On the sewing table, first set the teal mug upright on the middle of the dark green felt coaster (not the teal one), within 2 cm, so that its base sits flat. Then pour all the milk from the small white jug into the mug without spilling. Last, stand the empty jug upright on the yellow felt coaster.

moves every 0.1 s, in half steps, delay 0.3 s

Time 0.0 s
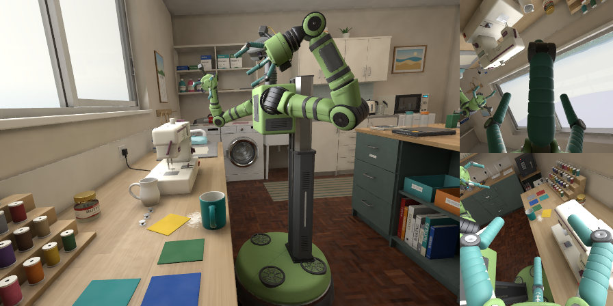C512 R466479546488531406403478505102e479524629 L511477436414547519480503402102e591513426

hold
L496514496500502496500
L489534491499504490500
L481566481497504482500
L472594472494504474500
L466616466492504468500
L464626462490502467500e506506506
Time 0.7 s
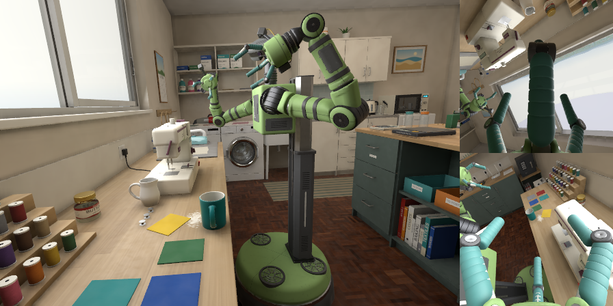C512 R466479546488531406403478505102e479524629 L511479435415550520479504402102e591513427

L461632460488500467500e504502504
L461634460488498469500e502498502
L461634458486494469500e502492500
L461634458486492469500e496486494
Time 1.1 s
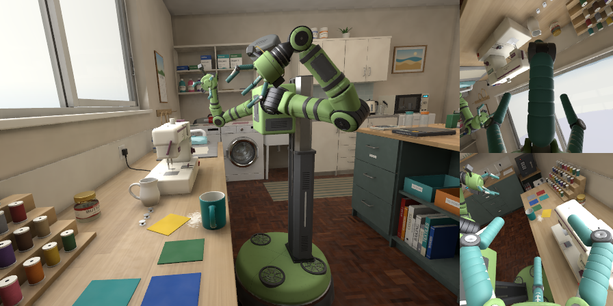C512 R466479546488531406403478505102e479524629 L505496430425563519478503403102e593514428

L461634458484488469500e493480490
L461634458482484469500e487476485
L461634458480480469500e481472479
L461632458480478469500e464468470
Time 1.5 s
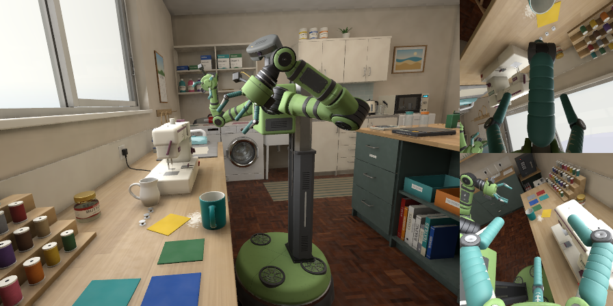C512 R466479546488531406403478505102e479524629 L499517424436576513480500402102e593513428

L461630458480474469500e450466463
L463624460480470469500e435470458
L466612466480470473500
L472594472483470477500
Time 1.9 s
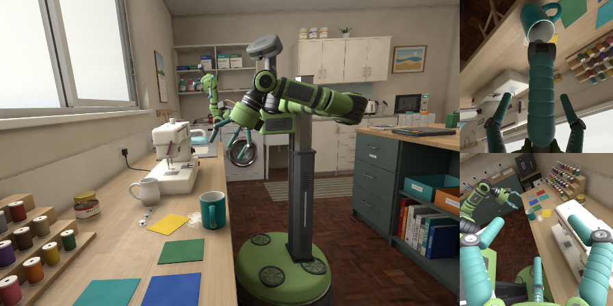C512 R466479546488531406403478505102e479524629 L493538418449586499489492401102e590509425

L479566481485476483500
hold
hold
L498504498
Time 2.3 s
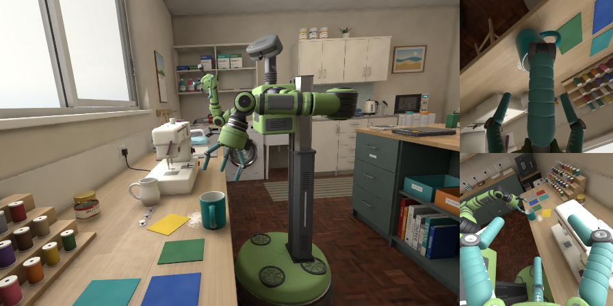C512 R466479546488531406403478505102e479524629 L488555412463591484503483401102e580505419

hold
hold
L498504500
L494516496
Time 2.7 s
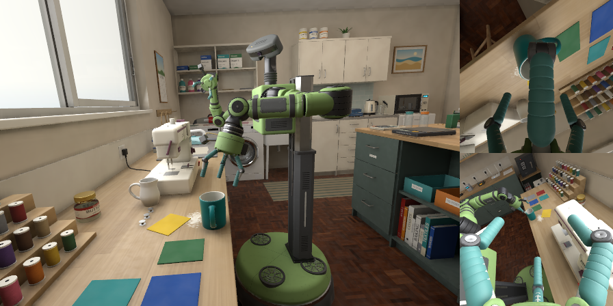C512 R466479546488531406403478505102e479524629 L487558412467592479507480402102e575504417

L488532495
L481548491502500500500
L477558489
L477564487
L479562487
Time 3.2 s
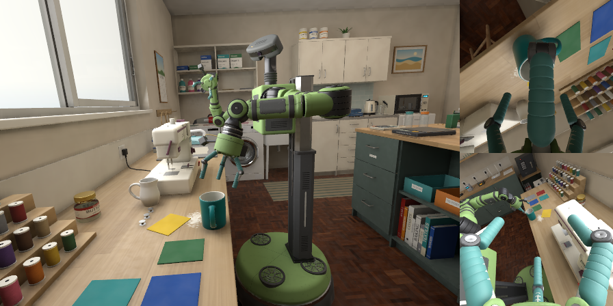C512 R466479546488531406403478505102e479524629 L486560411467592479507480402102e574503416

L481552489
L485540491
L490524495
L496514496
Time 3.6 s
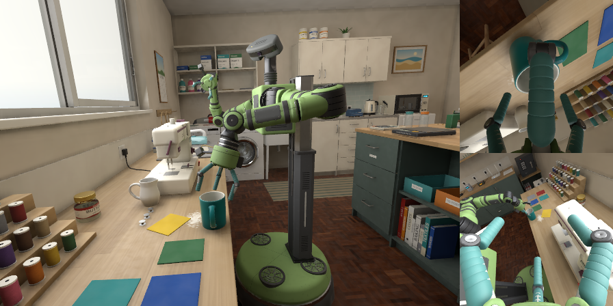C512 R466479546488531406403478505102e479524629 L482569409467592480507481402102e570503415

hold
hold
hold
L500500500500500500460
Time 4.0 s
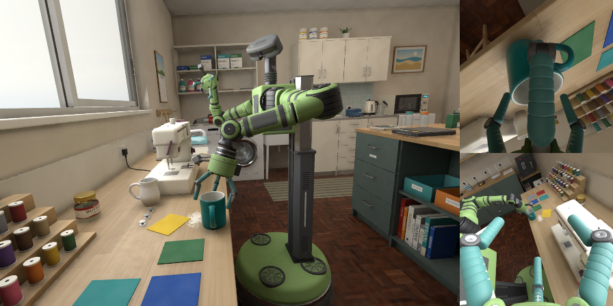C512 R466479546488531406403478505102e479524629 L480574408467592480507481402102e567503414

L500500500500500500460
L500500500500500500460
L500500500500500500460
L500500500500500500490
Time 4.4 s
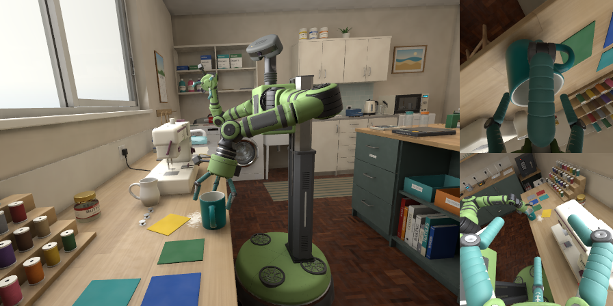C512 R466479546488531406403478505102e479524629 L480574408467592480507481402100e566503414

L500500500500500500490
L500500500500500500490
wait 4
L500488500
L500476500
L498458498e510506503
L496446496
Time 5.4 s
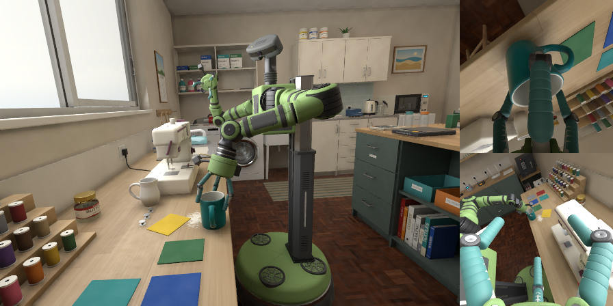C512 R466479546488531406403478505102e479524629 L481574408467592480507481402083e566503414

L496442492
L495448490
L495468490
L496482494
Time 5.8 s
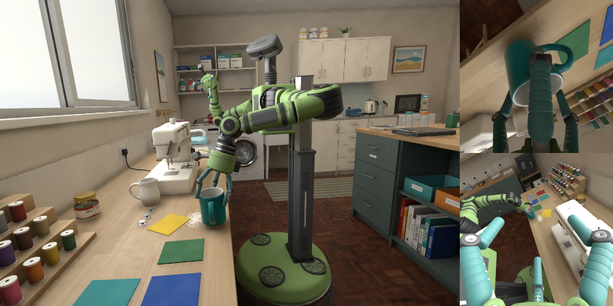C512 R466479546488531406403478505102e479524629 L480570408467592480507481402085e567503414

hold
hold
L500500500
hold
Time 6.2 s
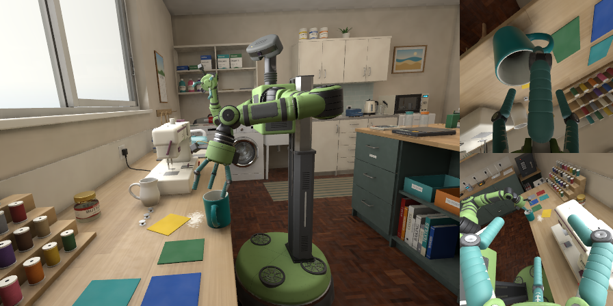C512 R466479546488531406403478505102e479524629 L480563407467592480507481402085e568503414

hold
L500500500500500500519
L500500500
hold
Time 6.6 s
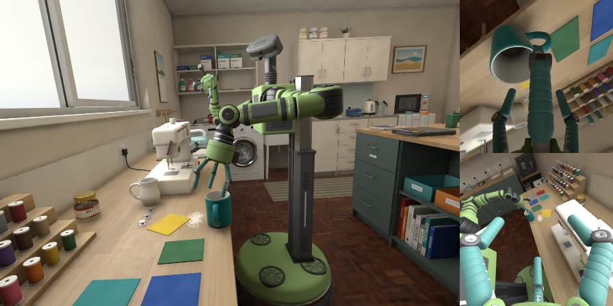C512 R466479546488531406403478505102e479524629 L479563407467592480507481402083e568503414

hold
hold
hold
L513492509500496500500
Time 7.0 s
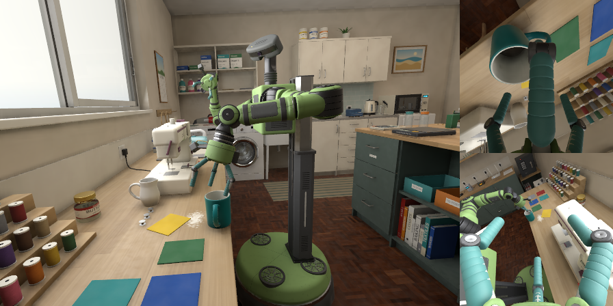C512 R466479546488531406403478505102e479524629 L479563407467592480507481402102e568503414

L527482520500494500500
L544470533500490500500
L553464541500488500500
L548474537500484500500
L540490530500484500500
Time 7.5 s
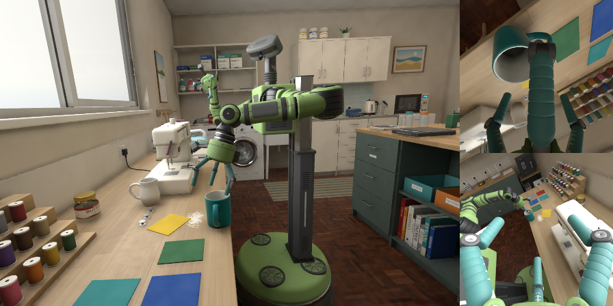C512 R466479546488531406403478505102e479524629 L481562408467592479508481402102e569503415

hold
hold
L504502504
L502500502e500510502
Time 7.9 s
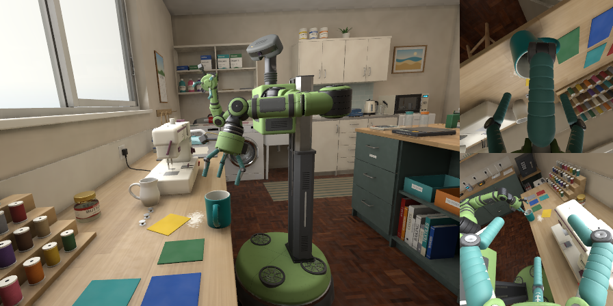C512 R466479546488531406403478505102e479524629 L488558413468592477515481403102e575503417

Le498506500
hold
hold
hold
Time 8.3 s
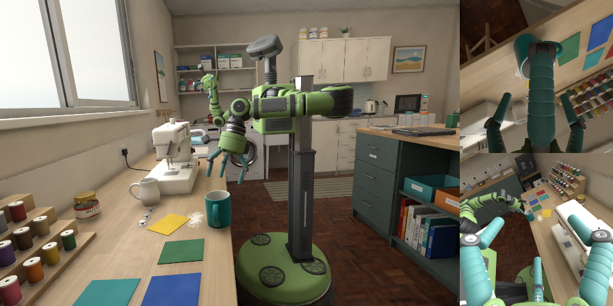C512 R466479546488531406403478505102e479524629 L490558414469592476518481404102e576503417

hold
L496516496
L491532491500498500500
L485550487
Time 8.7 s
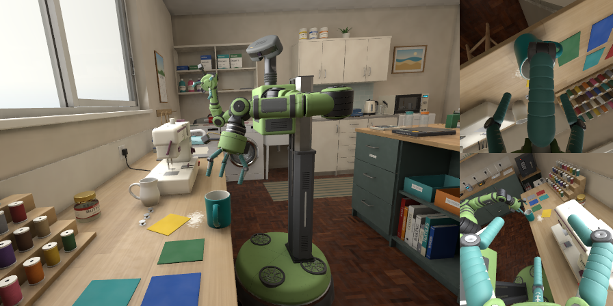C512 R466479546488531406403478505102e479524628 L490558414469592476518481403102e576504417

L481560485
L479564483
L481562483498500500500
L483552485
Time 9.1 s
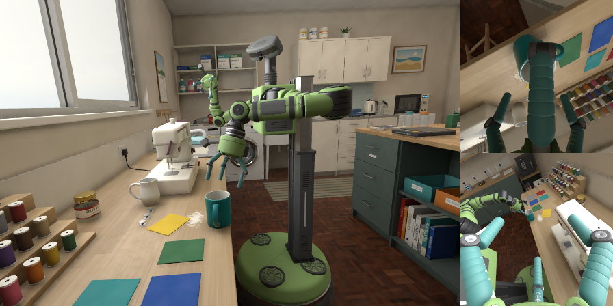C512 R466479546488531406403478505102e479524628 L489562413470592476518481404102e575504417

L487540489
L492524495
hold
hold
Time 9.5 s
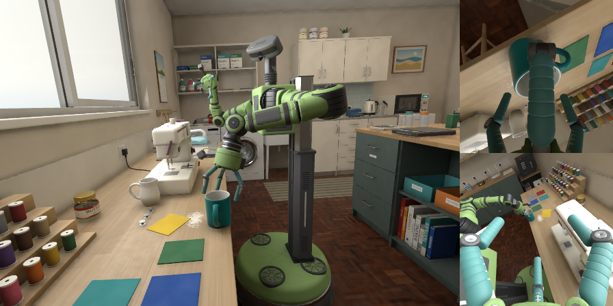C512 R466479546488531406403478505102e479524628 L486571411470592475519480404102e570503415

hold
hold
L500500498500500500460
L500500500500500500460
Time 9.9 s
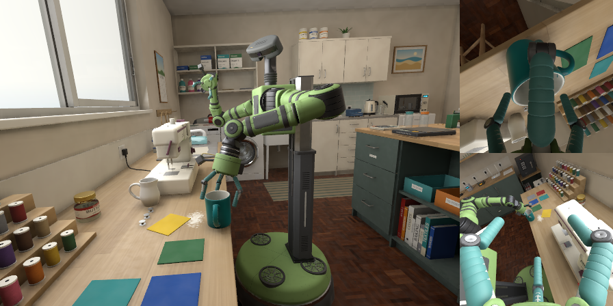C512 R466479546488531406403478505102e479524628 L485574410470592475519480404102e569503414

L500500500500500500460
L500500500500500500460
L500500500500500500490
L500502500500500500490
L500502500500500500490
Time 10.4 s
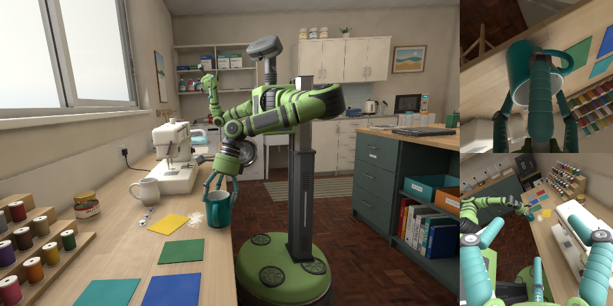C512 R466479546488531406403478505102e479524628 L485574410470592475519480404082e569503414

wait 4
L500490500
L500478498
L498460496e508504503
L496446494e510504503
L494440494e508508503
L494446492
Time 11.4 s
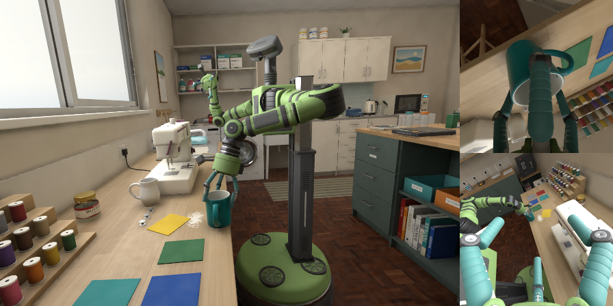C512 R466479546488531406403478505102e479524628 L485574410470592475519480404082e569503414

L496462492
hold
hold
hold
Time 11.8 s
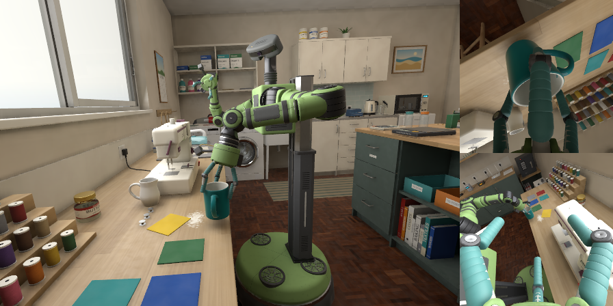C512 R466479546488531406403478505102e480524629 L484566409470592475518480404082e570504415

hold
hold
L489494485500496500500
L476492465500492500500
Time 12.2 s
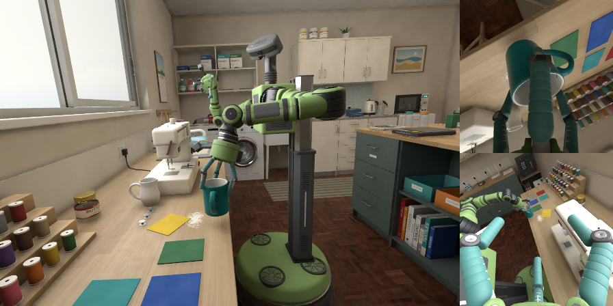C512 R466479546488531406403478505102e480524629 L484563408470592475518480404082e570504415

L458488438500488500500
L445488417500484500500
L434494400498482500500
L429500392498480500500
L431510396498480502500
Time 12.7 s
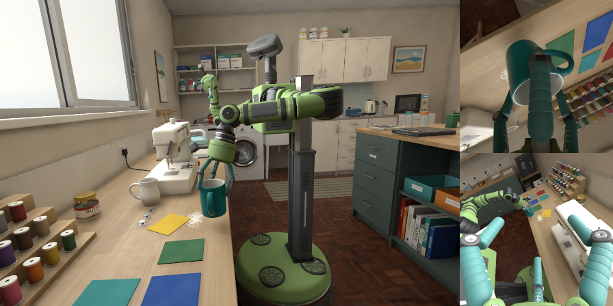C512 R466479546488531406403478505102e480524629 L481562404471592474522480404082e567503414

L438518408498482502500
L451528425498482502500
L462536442498484500500
L478540461
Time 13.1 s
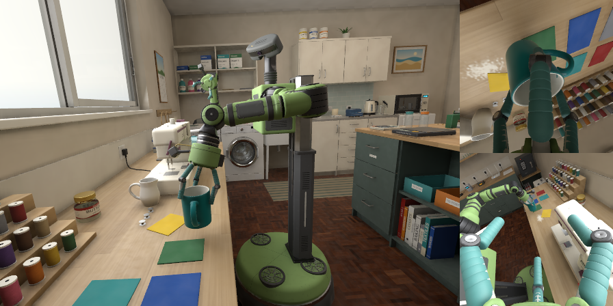C512 R466479546488531406403478505102e480524629 L470562389474592472531480407082e554501412

L487538479
L495532490498496500500
L498526496
L500520500
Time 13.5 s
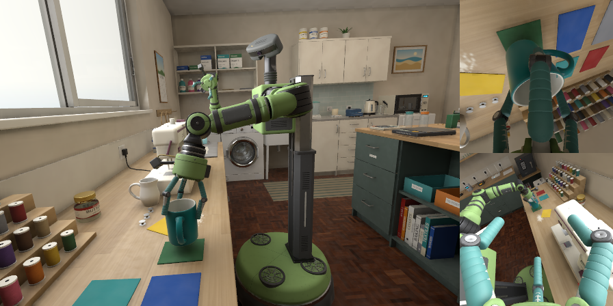C512 R466479546488531406403478505102e480524629 L463568379476592469539480410082e544501412

L502516500
L500510500
hold
hold
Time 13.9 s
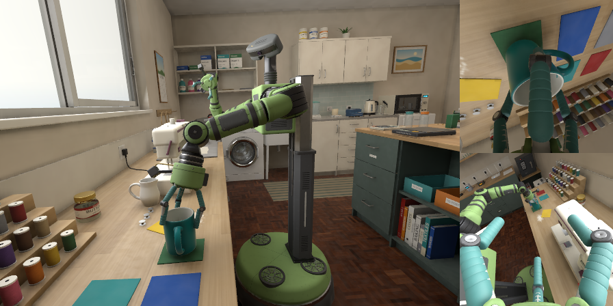C512 R466479546488531406403478505102e480524629 L462573377476592468540480411082e541501412

hold
L500504500500500500520
hold
hold
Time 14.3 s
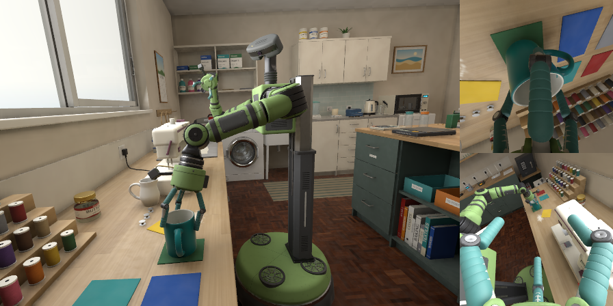C512 R466479546488531406403478505102e480524629 L462574377476592468541480411082e541501412

hold
hold
hold
L506478508
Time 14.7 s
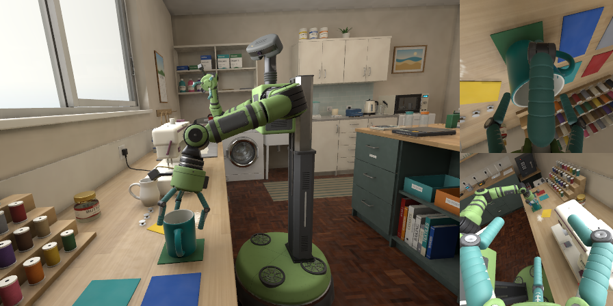C512 R466479546488531406403478505102e480524629 L462574377476592468541480411102e541501412

L513454515
L518428525
L522414531502498500500
L518426529510490503500
L509444523519478509500
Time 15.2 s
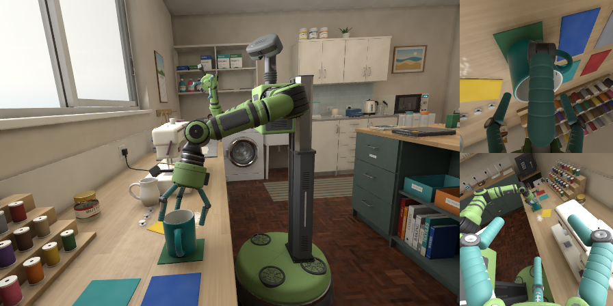C512 R466479546488531406403478505102e480524629 L463570378476592468540480411102e542501412

L501466522527468512500
L494474524531462512500
L488480527533460512500
L482480531533460510500
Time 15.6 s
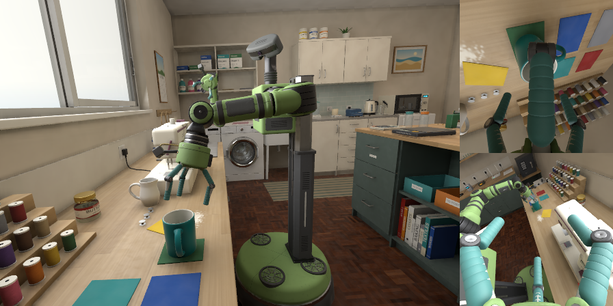C512 R466479546488531406403478505102e480524629 L466559383476593472546486413102e548500411

L476484536533460510500
L470484538535460508500
L467488542535458508500
L465488544534458506500
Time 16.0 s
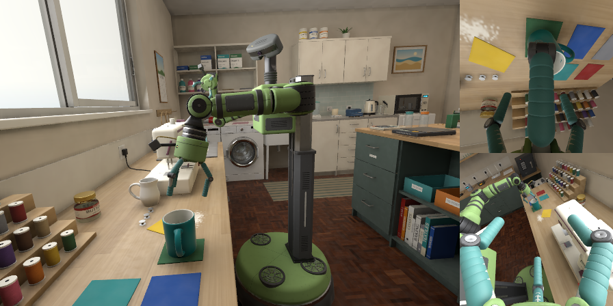C512 R466479546488531406403478505102e480524629 L464556387475595483564503423102e547500411

L461492549534458504500
L457492551532460502500
L453494553532460502500
L451496555534460500500
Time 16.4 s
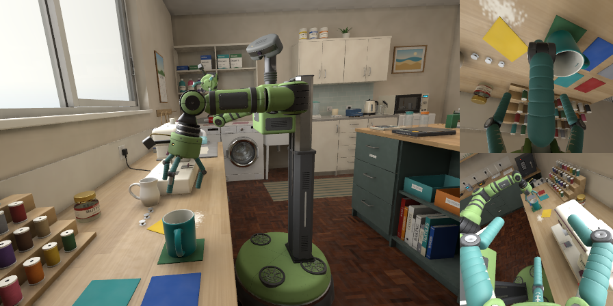C512 R466479546488531406403478505102e480524629 L459554393474596495579518441102e543499412

L451498555534458498500
L449500557534458498500
L447502557534458496500
Re498500500 L446502560534460496500e449492511
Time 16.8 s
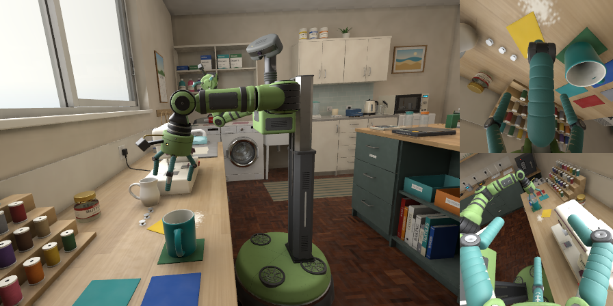C512 R466479546488531406403478505102e480524629 L452553402473596506589527464102e537498412

L444504560534460494500
L444504560534460492500
L446506560533460490500
L446510560533460490500
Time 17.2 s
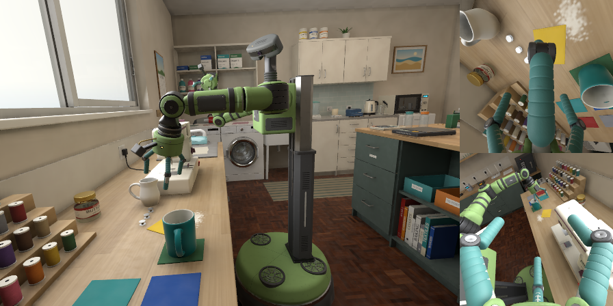C512 R466479546488531406403478505102e480524629 L444554411473595518595529490102e529498414

L448512559533462488500
L448514559535462486500
L450514559535462486500
L451518557535462484500
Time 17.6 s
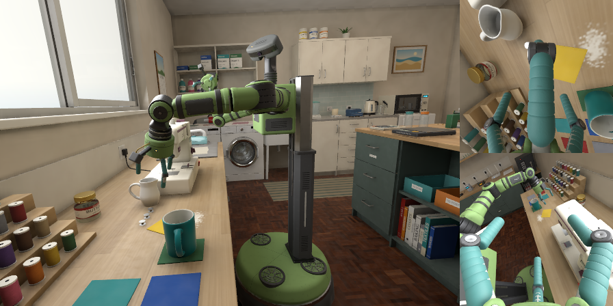C512 R466479546488531406403478505102e479524629 L436555420473592529596523515102e521497416

L455518555533462482500
L457520553533464482500
L461522553533464480500
L463522550533464480500
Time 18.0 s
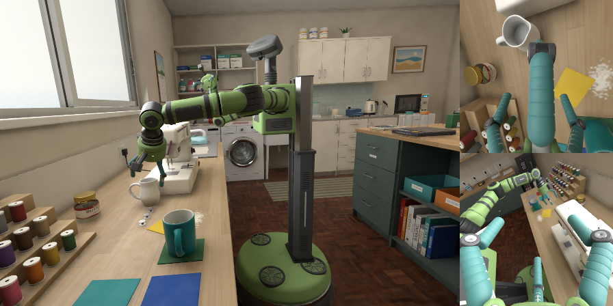C512 R466479546488531406403478505102e479524629 L428557429474588540592510538102e512499420

L467526546533466478500
L471526542533466476500
L476528538533468476500
L482526533531470476500
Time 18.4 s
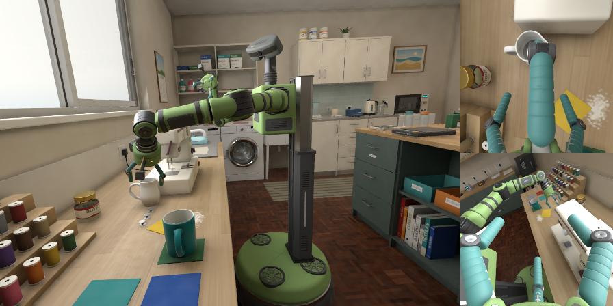C512 R466479546488531406403478505102e479524629 L422560437475583550583492555102e505502425

L489520523521478483500
hold
hold
hold
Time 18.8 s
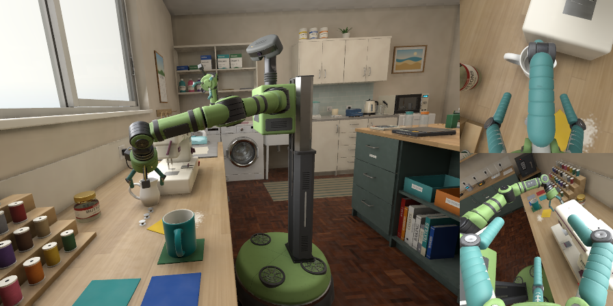C512 R466479546488531406403478505102e479524629 L419564443476577559570472565102e498507430

hold
hold
L495512510
L491526521502502500500
L486540533
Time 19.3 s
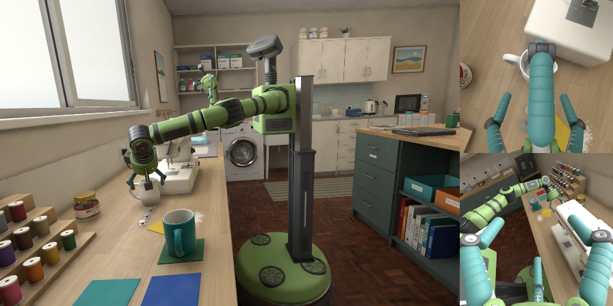C512 R466479546488531406403478505102e479524629 L419565444476576561567468567102e497508432

L482548539
L483552541
L483550541
L486544535
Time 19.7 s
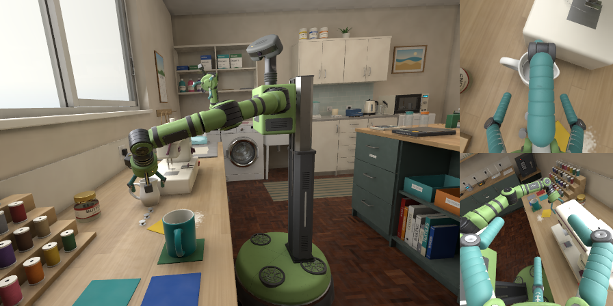C512 R466479546488531406403478505102e479524629 L417569447477575562567467566102e495510433

L488534529
hold
hold
hold
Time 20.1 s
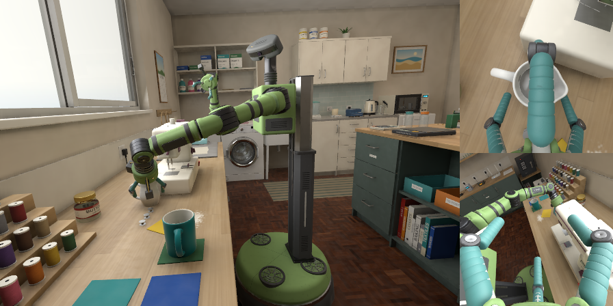C512 R466479546488531406403478505102e479524629 L415577453477575562568467566102e493514437

hold
L500502500500500500460
L500502500500500500460
L500502500500500500460
L500500500500500500460
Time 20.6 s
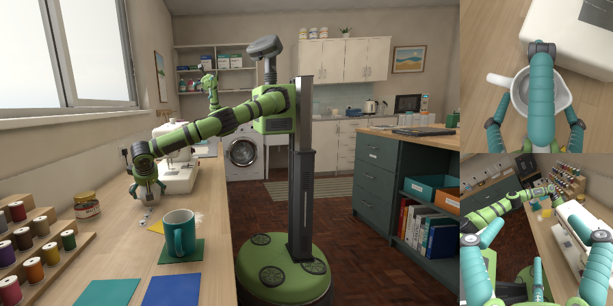C512 R466479546488531406403478505102e479524629 L414578455477575562568467566102e492515439

L500500502500500500490
L500500502500500500490
L500500502500500500490
hold
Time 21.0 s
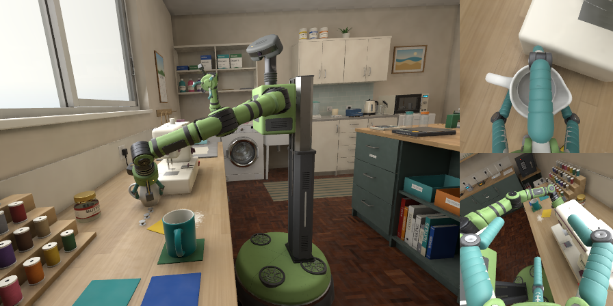C512 R466479546488531406403478505102e479524629 L414579454477575562567467566086e492515439

hold
hold
hold
L500490500
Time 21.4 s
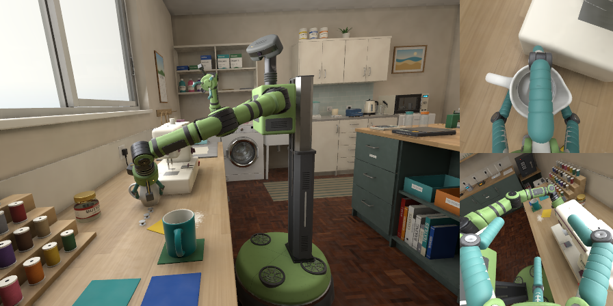C512 R466479546488531406403478505102e479524629 L414579455477575561567467566086e492515439

L500478500
L502460498
L504444494
L505438492
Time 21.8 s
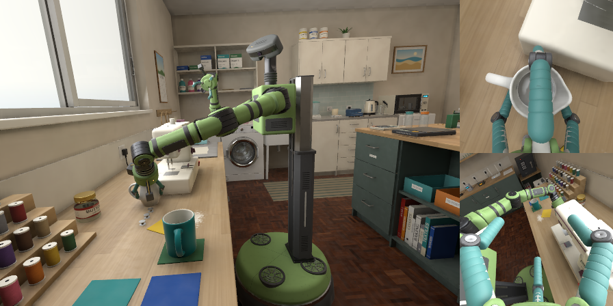C512 R466479546488531406403478505102e479524629 L414579455477575562567467566086e492515439

L507444490
L505460492
hold
hold
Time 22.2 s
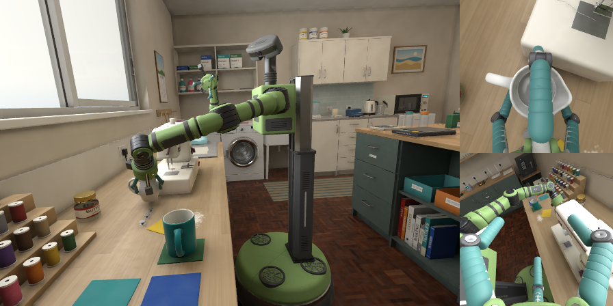C512 R466479546488531406403478505102e479524629 L415572454477575561567467566086e494512435

hold
hold
L505492488500496500500
L512488471500490500500
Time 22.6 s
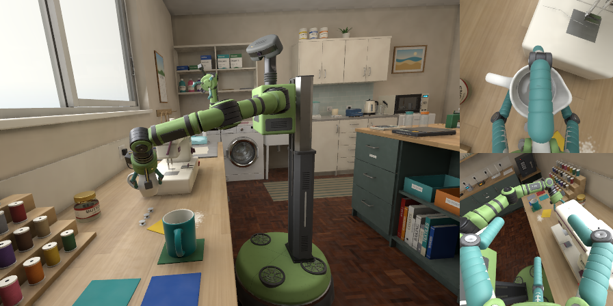C512 R466479546488531406403478505102e479524629 L415567453477575562567467566086e495509434

L521480449500482500500
L528476430500474500500
L536470410500470500500
L542466395500466500500
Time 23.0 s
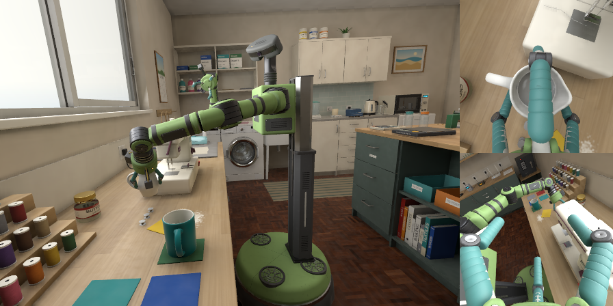C512 R465479546488531406403478505102e479524629 L416567452476575561566467567086e496509433

L547466383500466500500
L549468379500464502500
L550468375498466504500
L550470375494466506500
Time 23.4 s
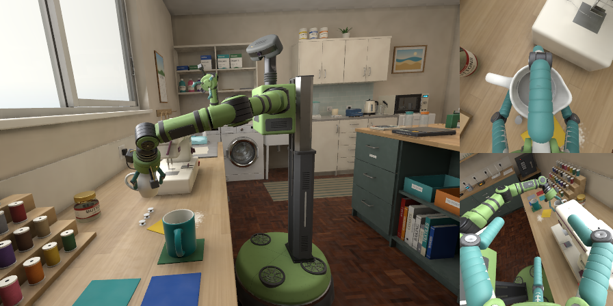C512 R466479546488531406403478505102e479524629 L420563439467575557556467576086e505506425

L552472372493466510500
L552474372489466515500
L552476372487466517500
L554478372485466517500
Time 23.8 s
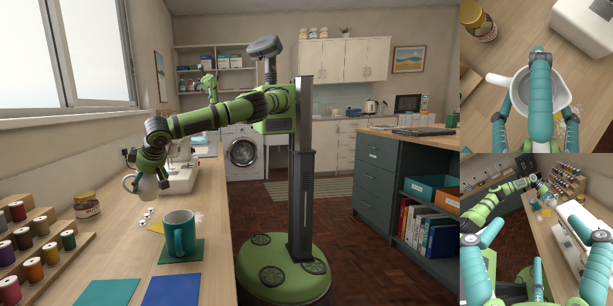C512 R466479546488531406403478505102e479524629 L427559420456575549541468585086e516504419

L554482372483464519500
L556484372479464519500
L556488372477462521500
L554490376473462522500
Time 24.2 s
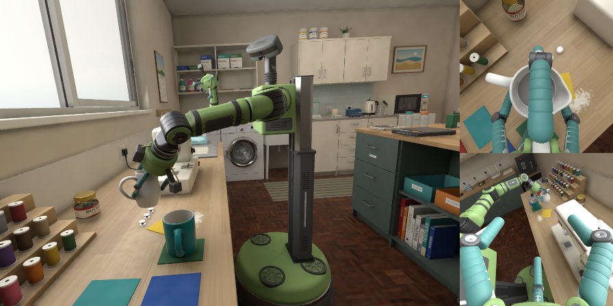C512 R466479546488531406403478505102e479524629 L435555400442574536527476593086e528503414

L553494386471462522500
L550498397469462520500
L547504411467464520500
L541510423467464518500
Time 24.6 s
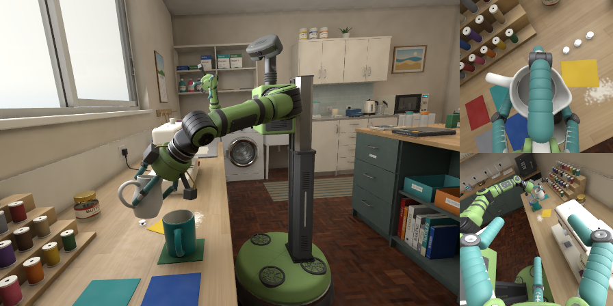C512 R466479546488531406403478505102e479524629 L443554381429569515510489599086e539502412

L536514440469468516500
L529514454471472514500
L518510473479480509500
hold
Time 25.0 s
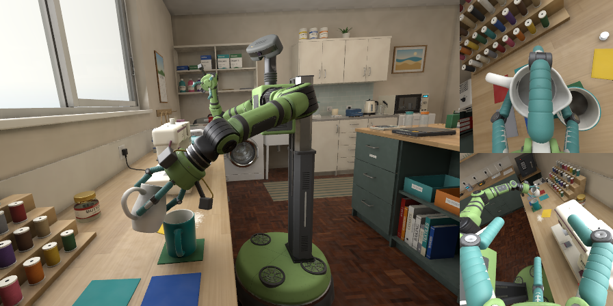C512 R466479546488531406403478505102e479524629 L449554366422561489491506599086e549501411

L504498496
hold
hold
hold
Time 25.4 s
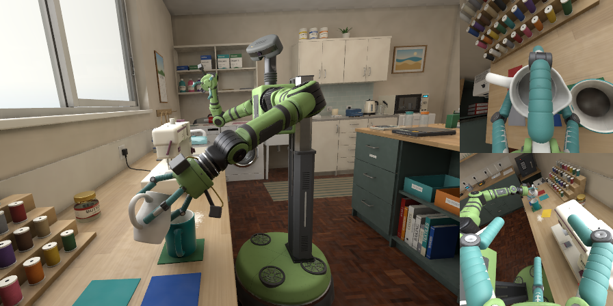C512 R466479546488531406403478505102e479524629 L453557360421554472478517596086e553501412

hold
hold
hold
hold
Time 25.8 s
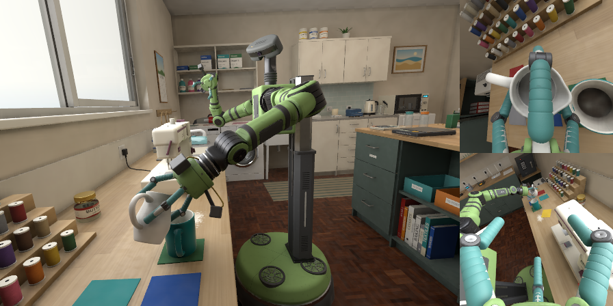C512 R466479546488531406403478505102e479524629 L453556360421554471477517596086e553500412

L502496502
hold
hold
hold
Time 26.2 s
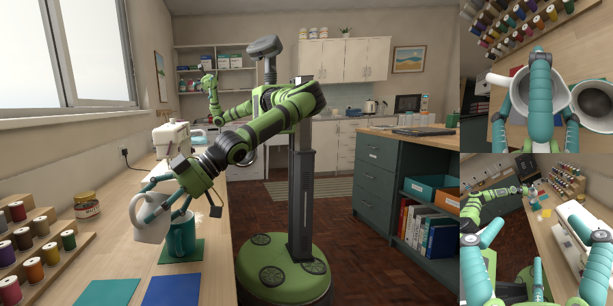C512 R466479546488531406403478505102e479524629 L453556360421554471477517596086e553500412

hold
L502498502494500502500
L502496502486500505500
L502494504481500509500
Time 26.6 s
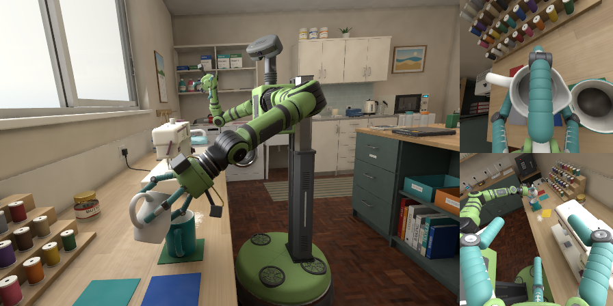C512 R466479546488531406403478505102e479524629 L453556360421554471477517596086e553500412

L504492506477500511500
L502490506473500512500
L504492506471500512500
L502490504471500512500
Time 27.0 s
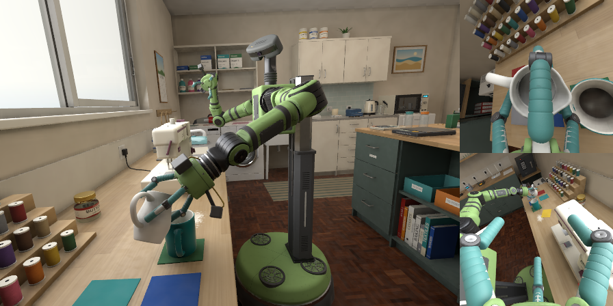C512 R466479546488531406403478505102e479524629 L453556360420551468476522595086e554500412

L502490504473500512500
L502488504473500510500
L502488504475500510500
L504488506477500509500
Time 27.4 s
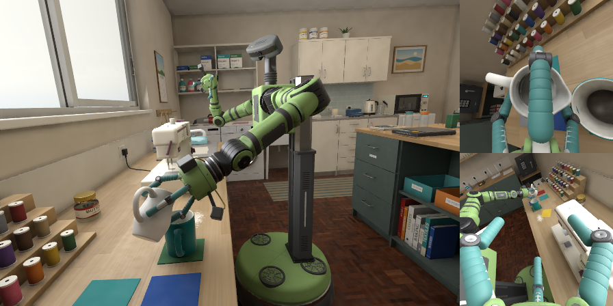C512 R466479546488531406403478505102e479524629 L453555360417540462475533591086e555499412

L504490506476500507500
L502490506478500507500
L502492504480500507500
L500492504480500507500
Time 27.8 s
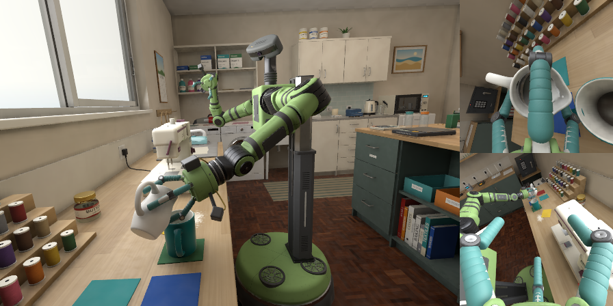C512 R466479546488531406403478505102e479524629 L454554361415530457472544585086e556499412

L502492504482500507500
L502492504482500507500
L502494504482500505500
L502494506482500505500
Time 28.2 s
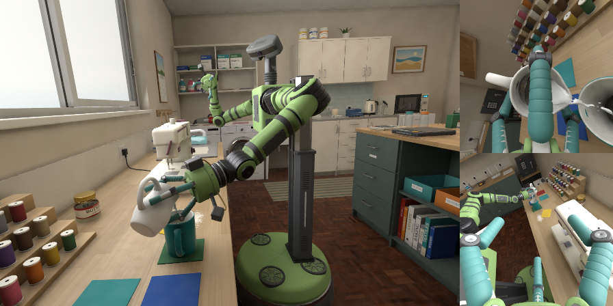C512 R466479546488531406403478505102e479524629 L454553361414522454470552580086e555500412

L500492506480500505500
L502492506480500507500
L502492506482500507500
L502494504482498507500
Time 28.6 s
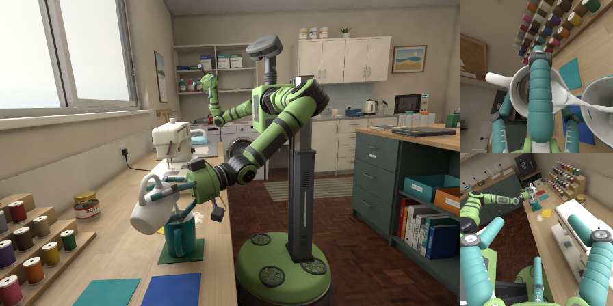C512 R466479546488531406403478505102e479524629 L454552362413515453469558575086e554500412

L502494506482498507500
L502496506482500507500
L502496506482500507500
L502496506482500505500
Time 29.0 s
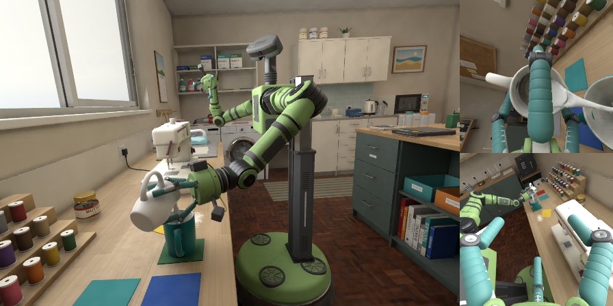C512 R466479546488531406403478505102e479524629 L455551363413507451466564569086e553501412

L502496506482500505500
L502496506482500505500
L502496506480500507500
L502496508480500507500
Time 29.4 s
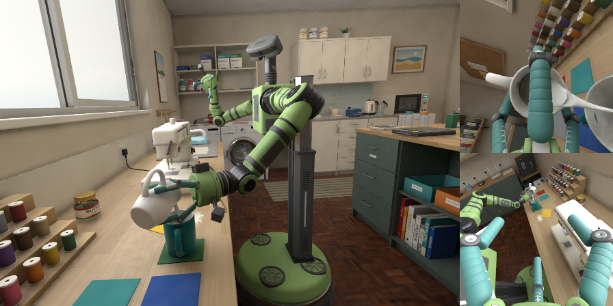C512 R466479546488531406403478505102e479524629 L455551363413499451464568563086e551503412

L502496508480500507500
L502496508482498505500
L502496508482498505500
L502494508482498507500
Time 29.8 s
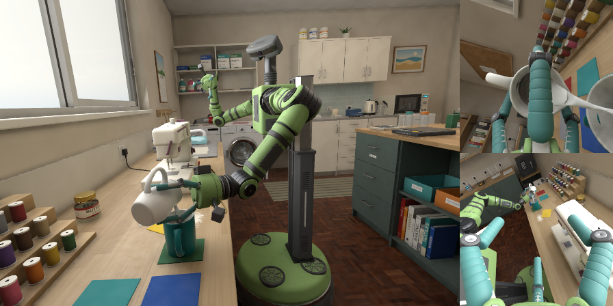C512 R466479546488531406403478505102e479524629 L455550364413491451461573556086e549504412

L502494508482500507500
L504494508482500507500
L505496510482500505500
L505496510482500505500
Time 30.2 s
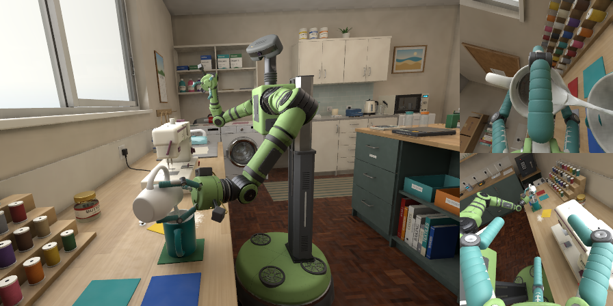C512 R466479546488531406403478505102e479524629 L456550366414484452459577549086e547506412

L503496510482500505500
L503494510480500507500
L503492512478500507500
L505490512476500507500
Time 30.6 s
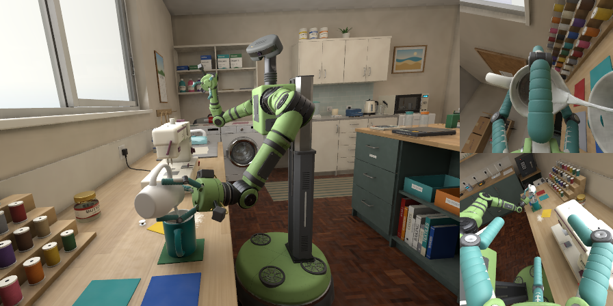C512 R466479546488531406403478505102e479524629 L456550367415477454456579542086e545508412

L505490512476498507500
L505488514476498507500
L505488514478500507500
L505488512480500507500
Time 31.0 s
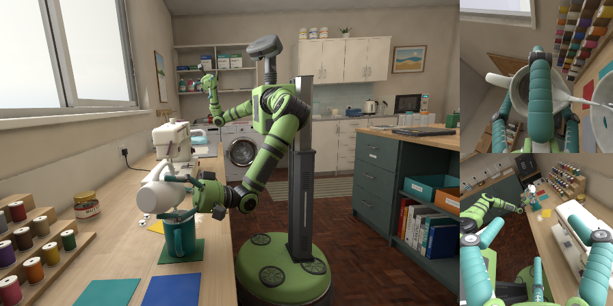C512 R466479546488531406403478505102e479524629 L457549368415469456453582533086e542510412

L503490510484500507500
L502492506
L500494502494500502500
L500496502
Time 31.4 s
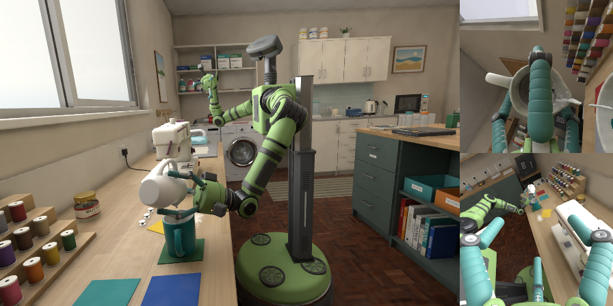C512 R466479546488531406403478505102e479524629 L458547370417461460450583523086e540512413

hold
hold
hold
hold
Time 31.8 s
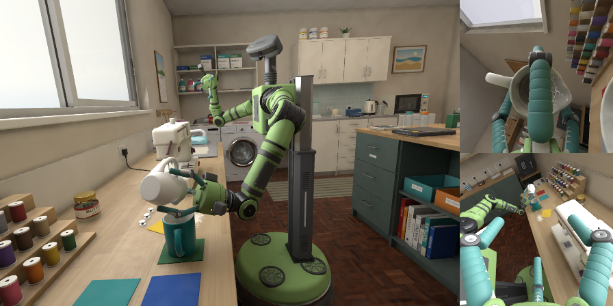C512 R466479546488531406403478505102e479524629 L458546371418457462448583519086e539513413

hold
hold
hold
hold
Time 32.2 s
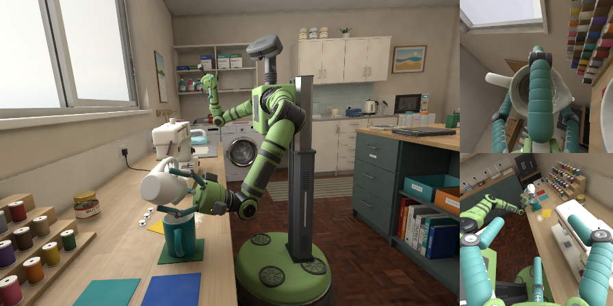C512 R466479546488531406403478505102e479524629 L458546371418457462448583519086e539513413

L500496500512500495500
L500494500526500492500
L500488500537498488500
L500484500543496487500
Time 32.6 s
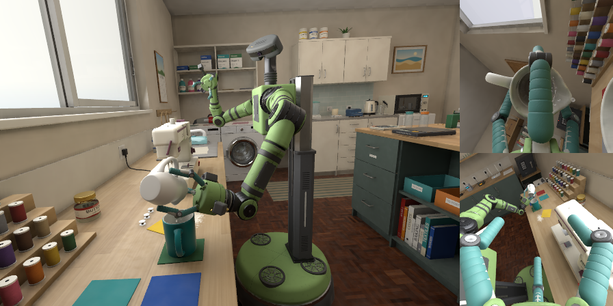C512 R466479546488531406403478505102e479524629 L458546371418457462448583520086e539513413

L500482500545492485500
L498482500545488487500
L498484502545484487500
L496484504545482489500
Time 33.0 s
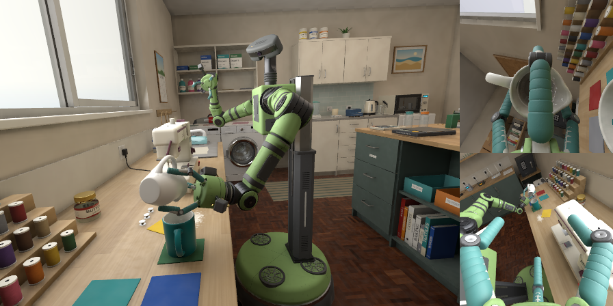C512 R466479546488531406403478505102e479524629 L458545370416469455452582532086e545508412

L497486508545482489500
L495486510548482491500
L493490516548482493500
L489492523548482495500
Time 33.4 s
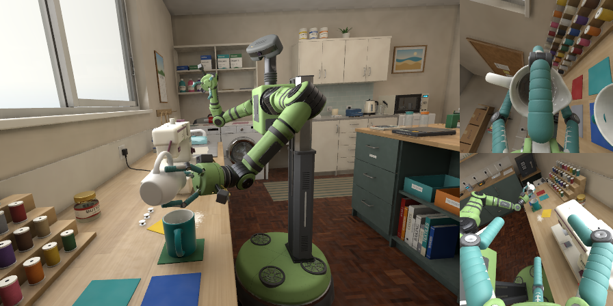C512 R466479546488531406403478505102e479524629 L457543370419487443455575548086e553501412

L488496529546482495500
L486498535546482495500
L485504541548482497500
L483508545548482499500
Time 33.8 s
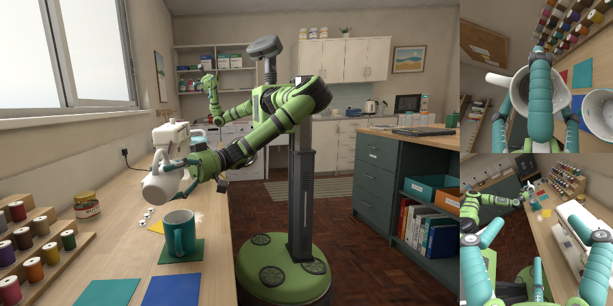C512 R466479546488531406403478505102e479524629 L457541372425507434452563561086e557498412

L479514553548482501500
L478518558548482501500
L478524562548482501500
L476528566548482503500
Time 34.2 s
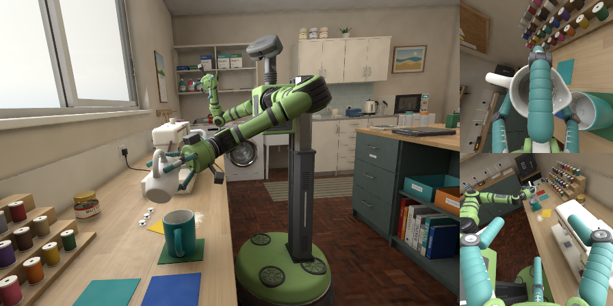C512 R466479546488531406403478505102e479524629 L454542378432526431447548570086e556498412

L476534568548480503500
L476538568546480505500
L478544565547480507500
L478546564547482509500
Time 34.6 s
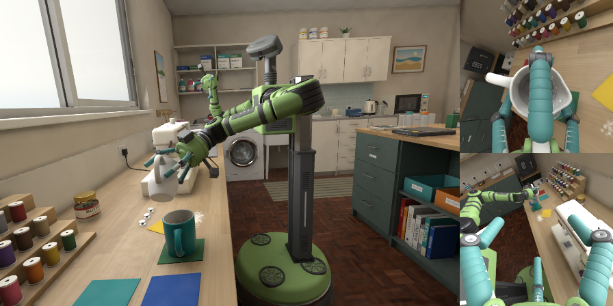C512 R466479546488531406403478505102e479524629 L451545386439543434440529574086e552499412

L480550561547482509500
L482552557547482509500
L483556551547480511500
L485556547547480513500
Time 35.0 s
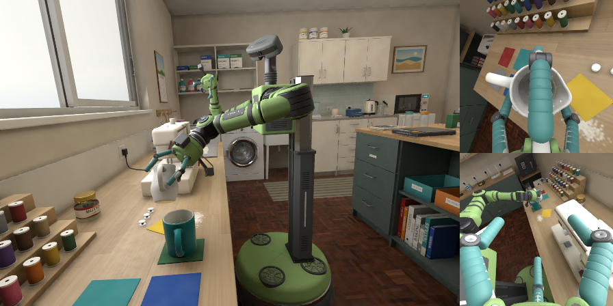C512 R466479546488531406403478505102e479524629 L448552397444558440431508572086e545502412

L486556539547480515500
L490556533545480515500
L494558524535480514500
L495558520525480510500
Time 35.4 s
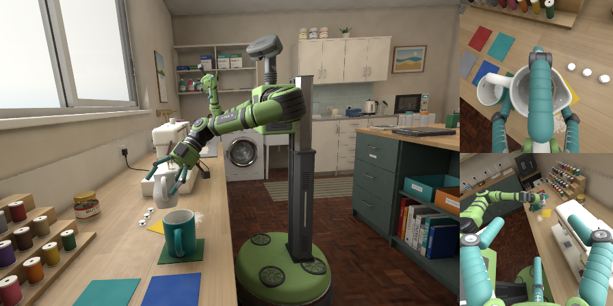C512 R466479546488531406403478505102e479524629 L445560405446568451424486564086e540504412

L497556516514482505500
L499548510
L500540506
L500530502e484506503
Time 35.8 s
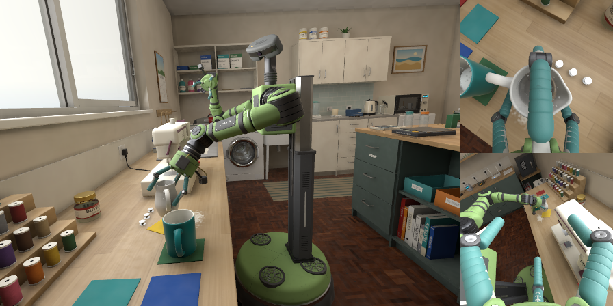C512 R466479546488531406403478505102e479524629 L443569409446574460420469551086e538506412

L500524500500498500500
L500518500
hold
hold
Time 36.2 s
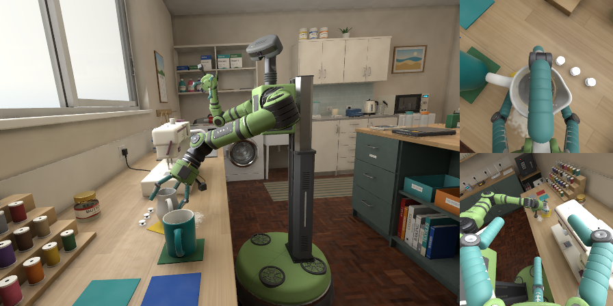C512 R466479546488531406403478505102e479524629 L443576410447575459417466545086e535508413

hold
L502508502502500500500
hold
hold
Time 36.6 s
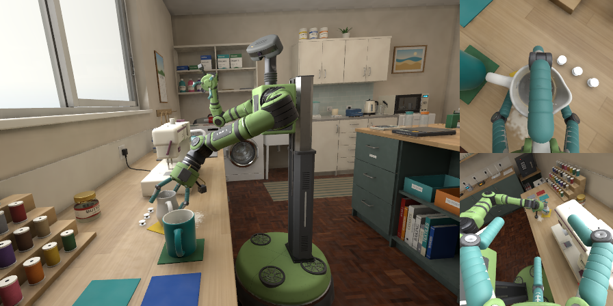C512 R466479546488531406403478505102e479524629 L443578410447574459417466545086e534509413

L500500500500500500500
hold
hold
hold
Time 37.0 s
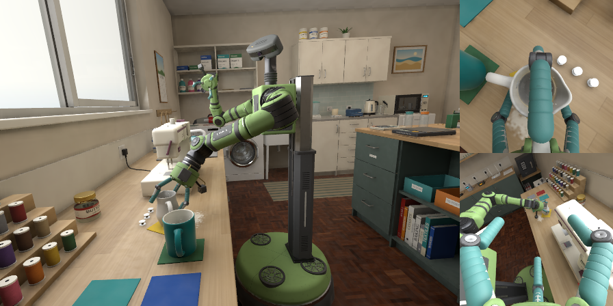C512 R466479546488531406403478505102e479524629 L443578410447574459417466545086e534509413

hold
hold
hold
hold
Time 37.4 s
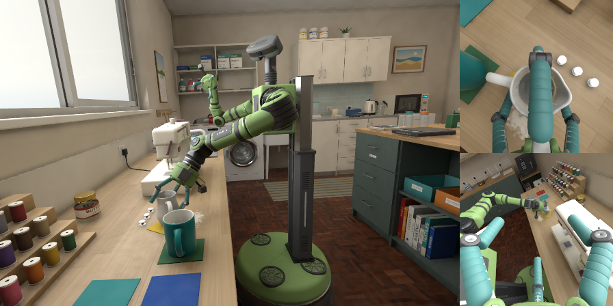C512 R466479546488531406403478505102e479524629 L443578410447574459417466545086e534509413

L500498500500500500516
L500500500
hold
hold
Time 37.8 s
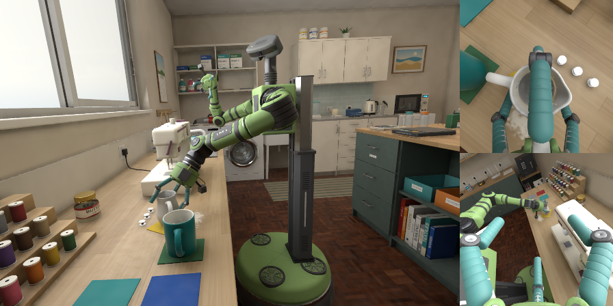C512 R466479546488531406403478505102e479524629 L443578410447574459417466545086e534509413

hold
hold
hold
hold
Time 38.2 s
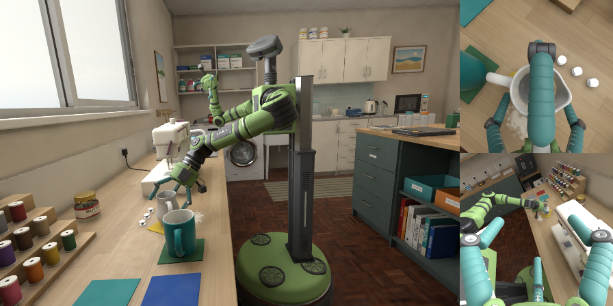C512 R466479546488531406403478505102e479524629 L443578410447574459417466545102e534509413

hold
L500502500502500500500
hold
hold
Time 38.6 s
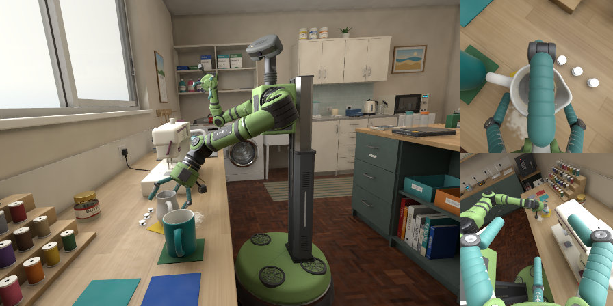C512 R466479546488531406403478505102e479524629 L443578410447574459417466545102e534509413

hold
L502498502
L510490507
L521478517
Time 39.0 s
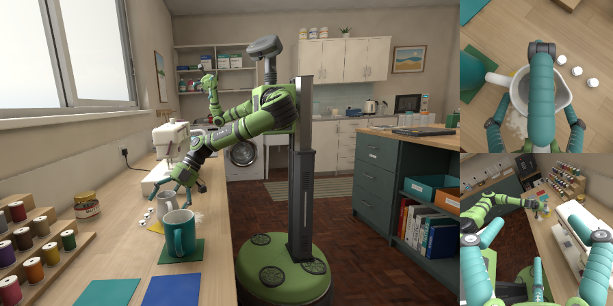C512 R466479546488531406403478505102e479524629 L443578410447575459417466545102e534509413

L532460528
L542442535
L549424539500494500500
L551408539500486500500
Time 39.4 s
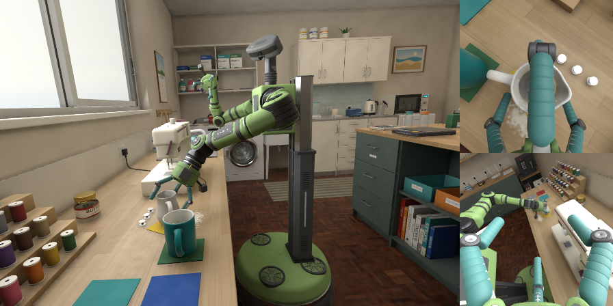C512 R466479546488531406403478505102e479524629 L444577411447575459417466545102e535508413

L544396533500480500500
L536394526500476498500
L525404516500474498500
L519420511500474500500
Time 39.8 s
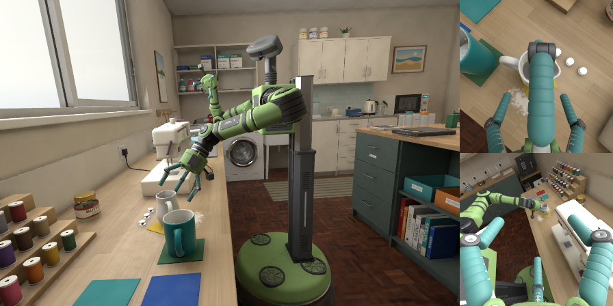C512 R466479546488531406403478505102e479524629 L451567417448575458416466543102e541504412

L510448505500480500500
hold
L502488500
hold
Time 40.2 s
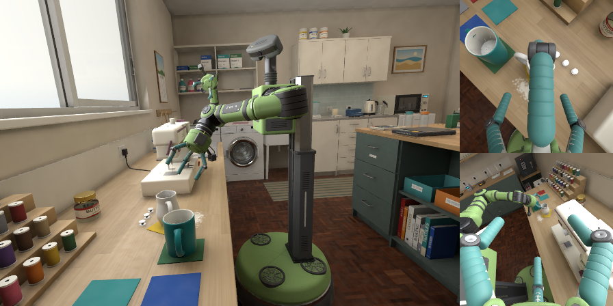C512 R466479546488531406403478505102e479524629 L456551420454575452411466532102e542502412

hold
hold
hold
hold
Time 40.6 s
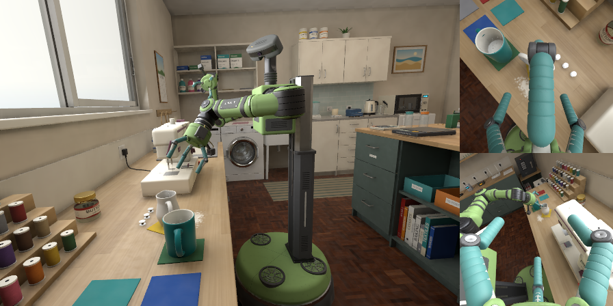C512 R466479546488531406403478505102e479524629 L457548420457575450410466527102e541502412

hold
hold
hold
hold
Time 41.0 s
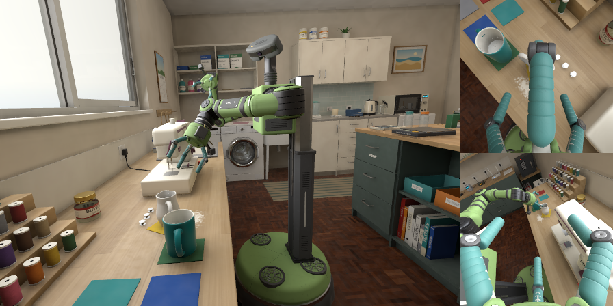C512 R466479546488531406403478505102e479524629 L457548420457575449410466527102e541502412

hold
hold
hold
hold
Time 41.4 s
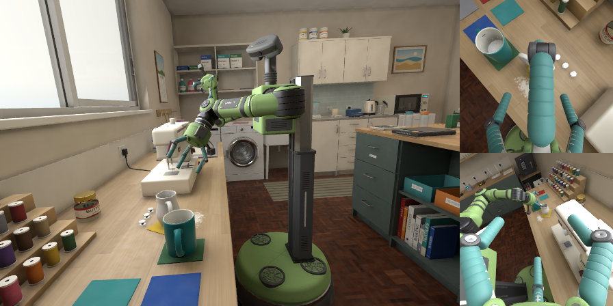C512 R466479546488531406403478505102e479524629 L457548420457575450410466527102e541502412

hold
hold
hold
hold
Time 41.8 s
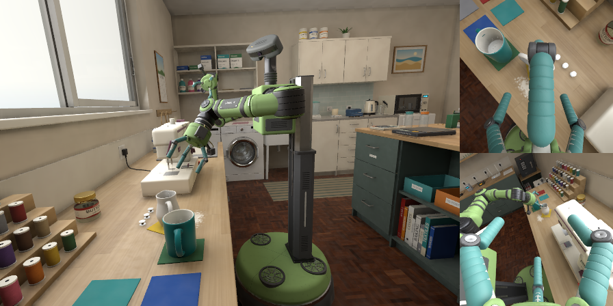C512 R466479546488531406403478505102e479524629 L457548420457575450410466527102e541502412

hold
hold
hold
hold
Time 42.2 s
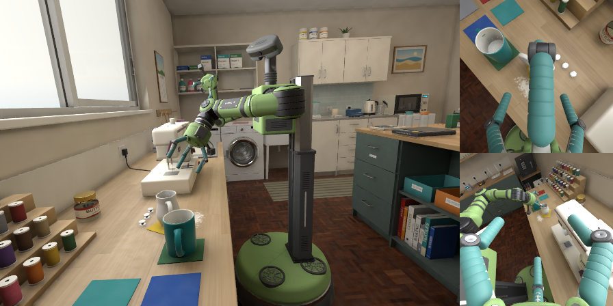C512 R466479546488531406403478505102e479524629 L457548420457575450410466527102e541502412

done
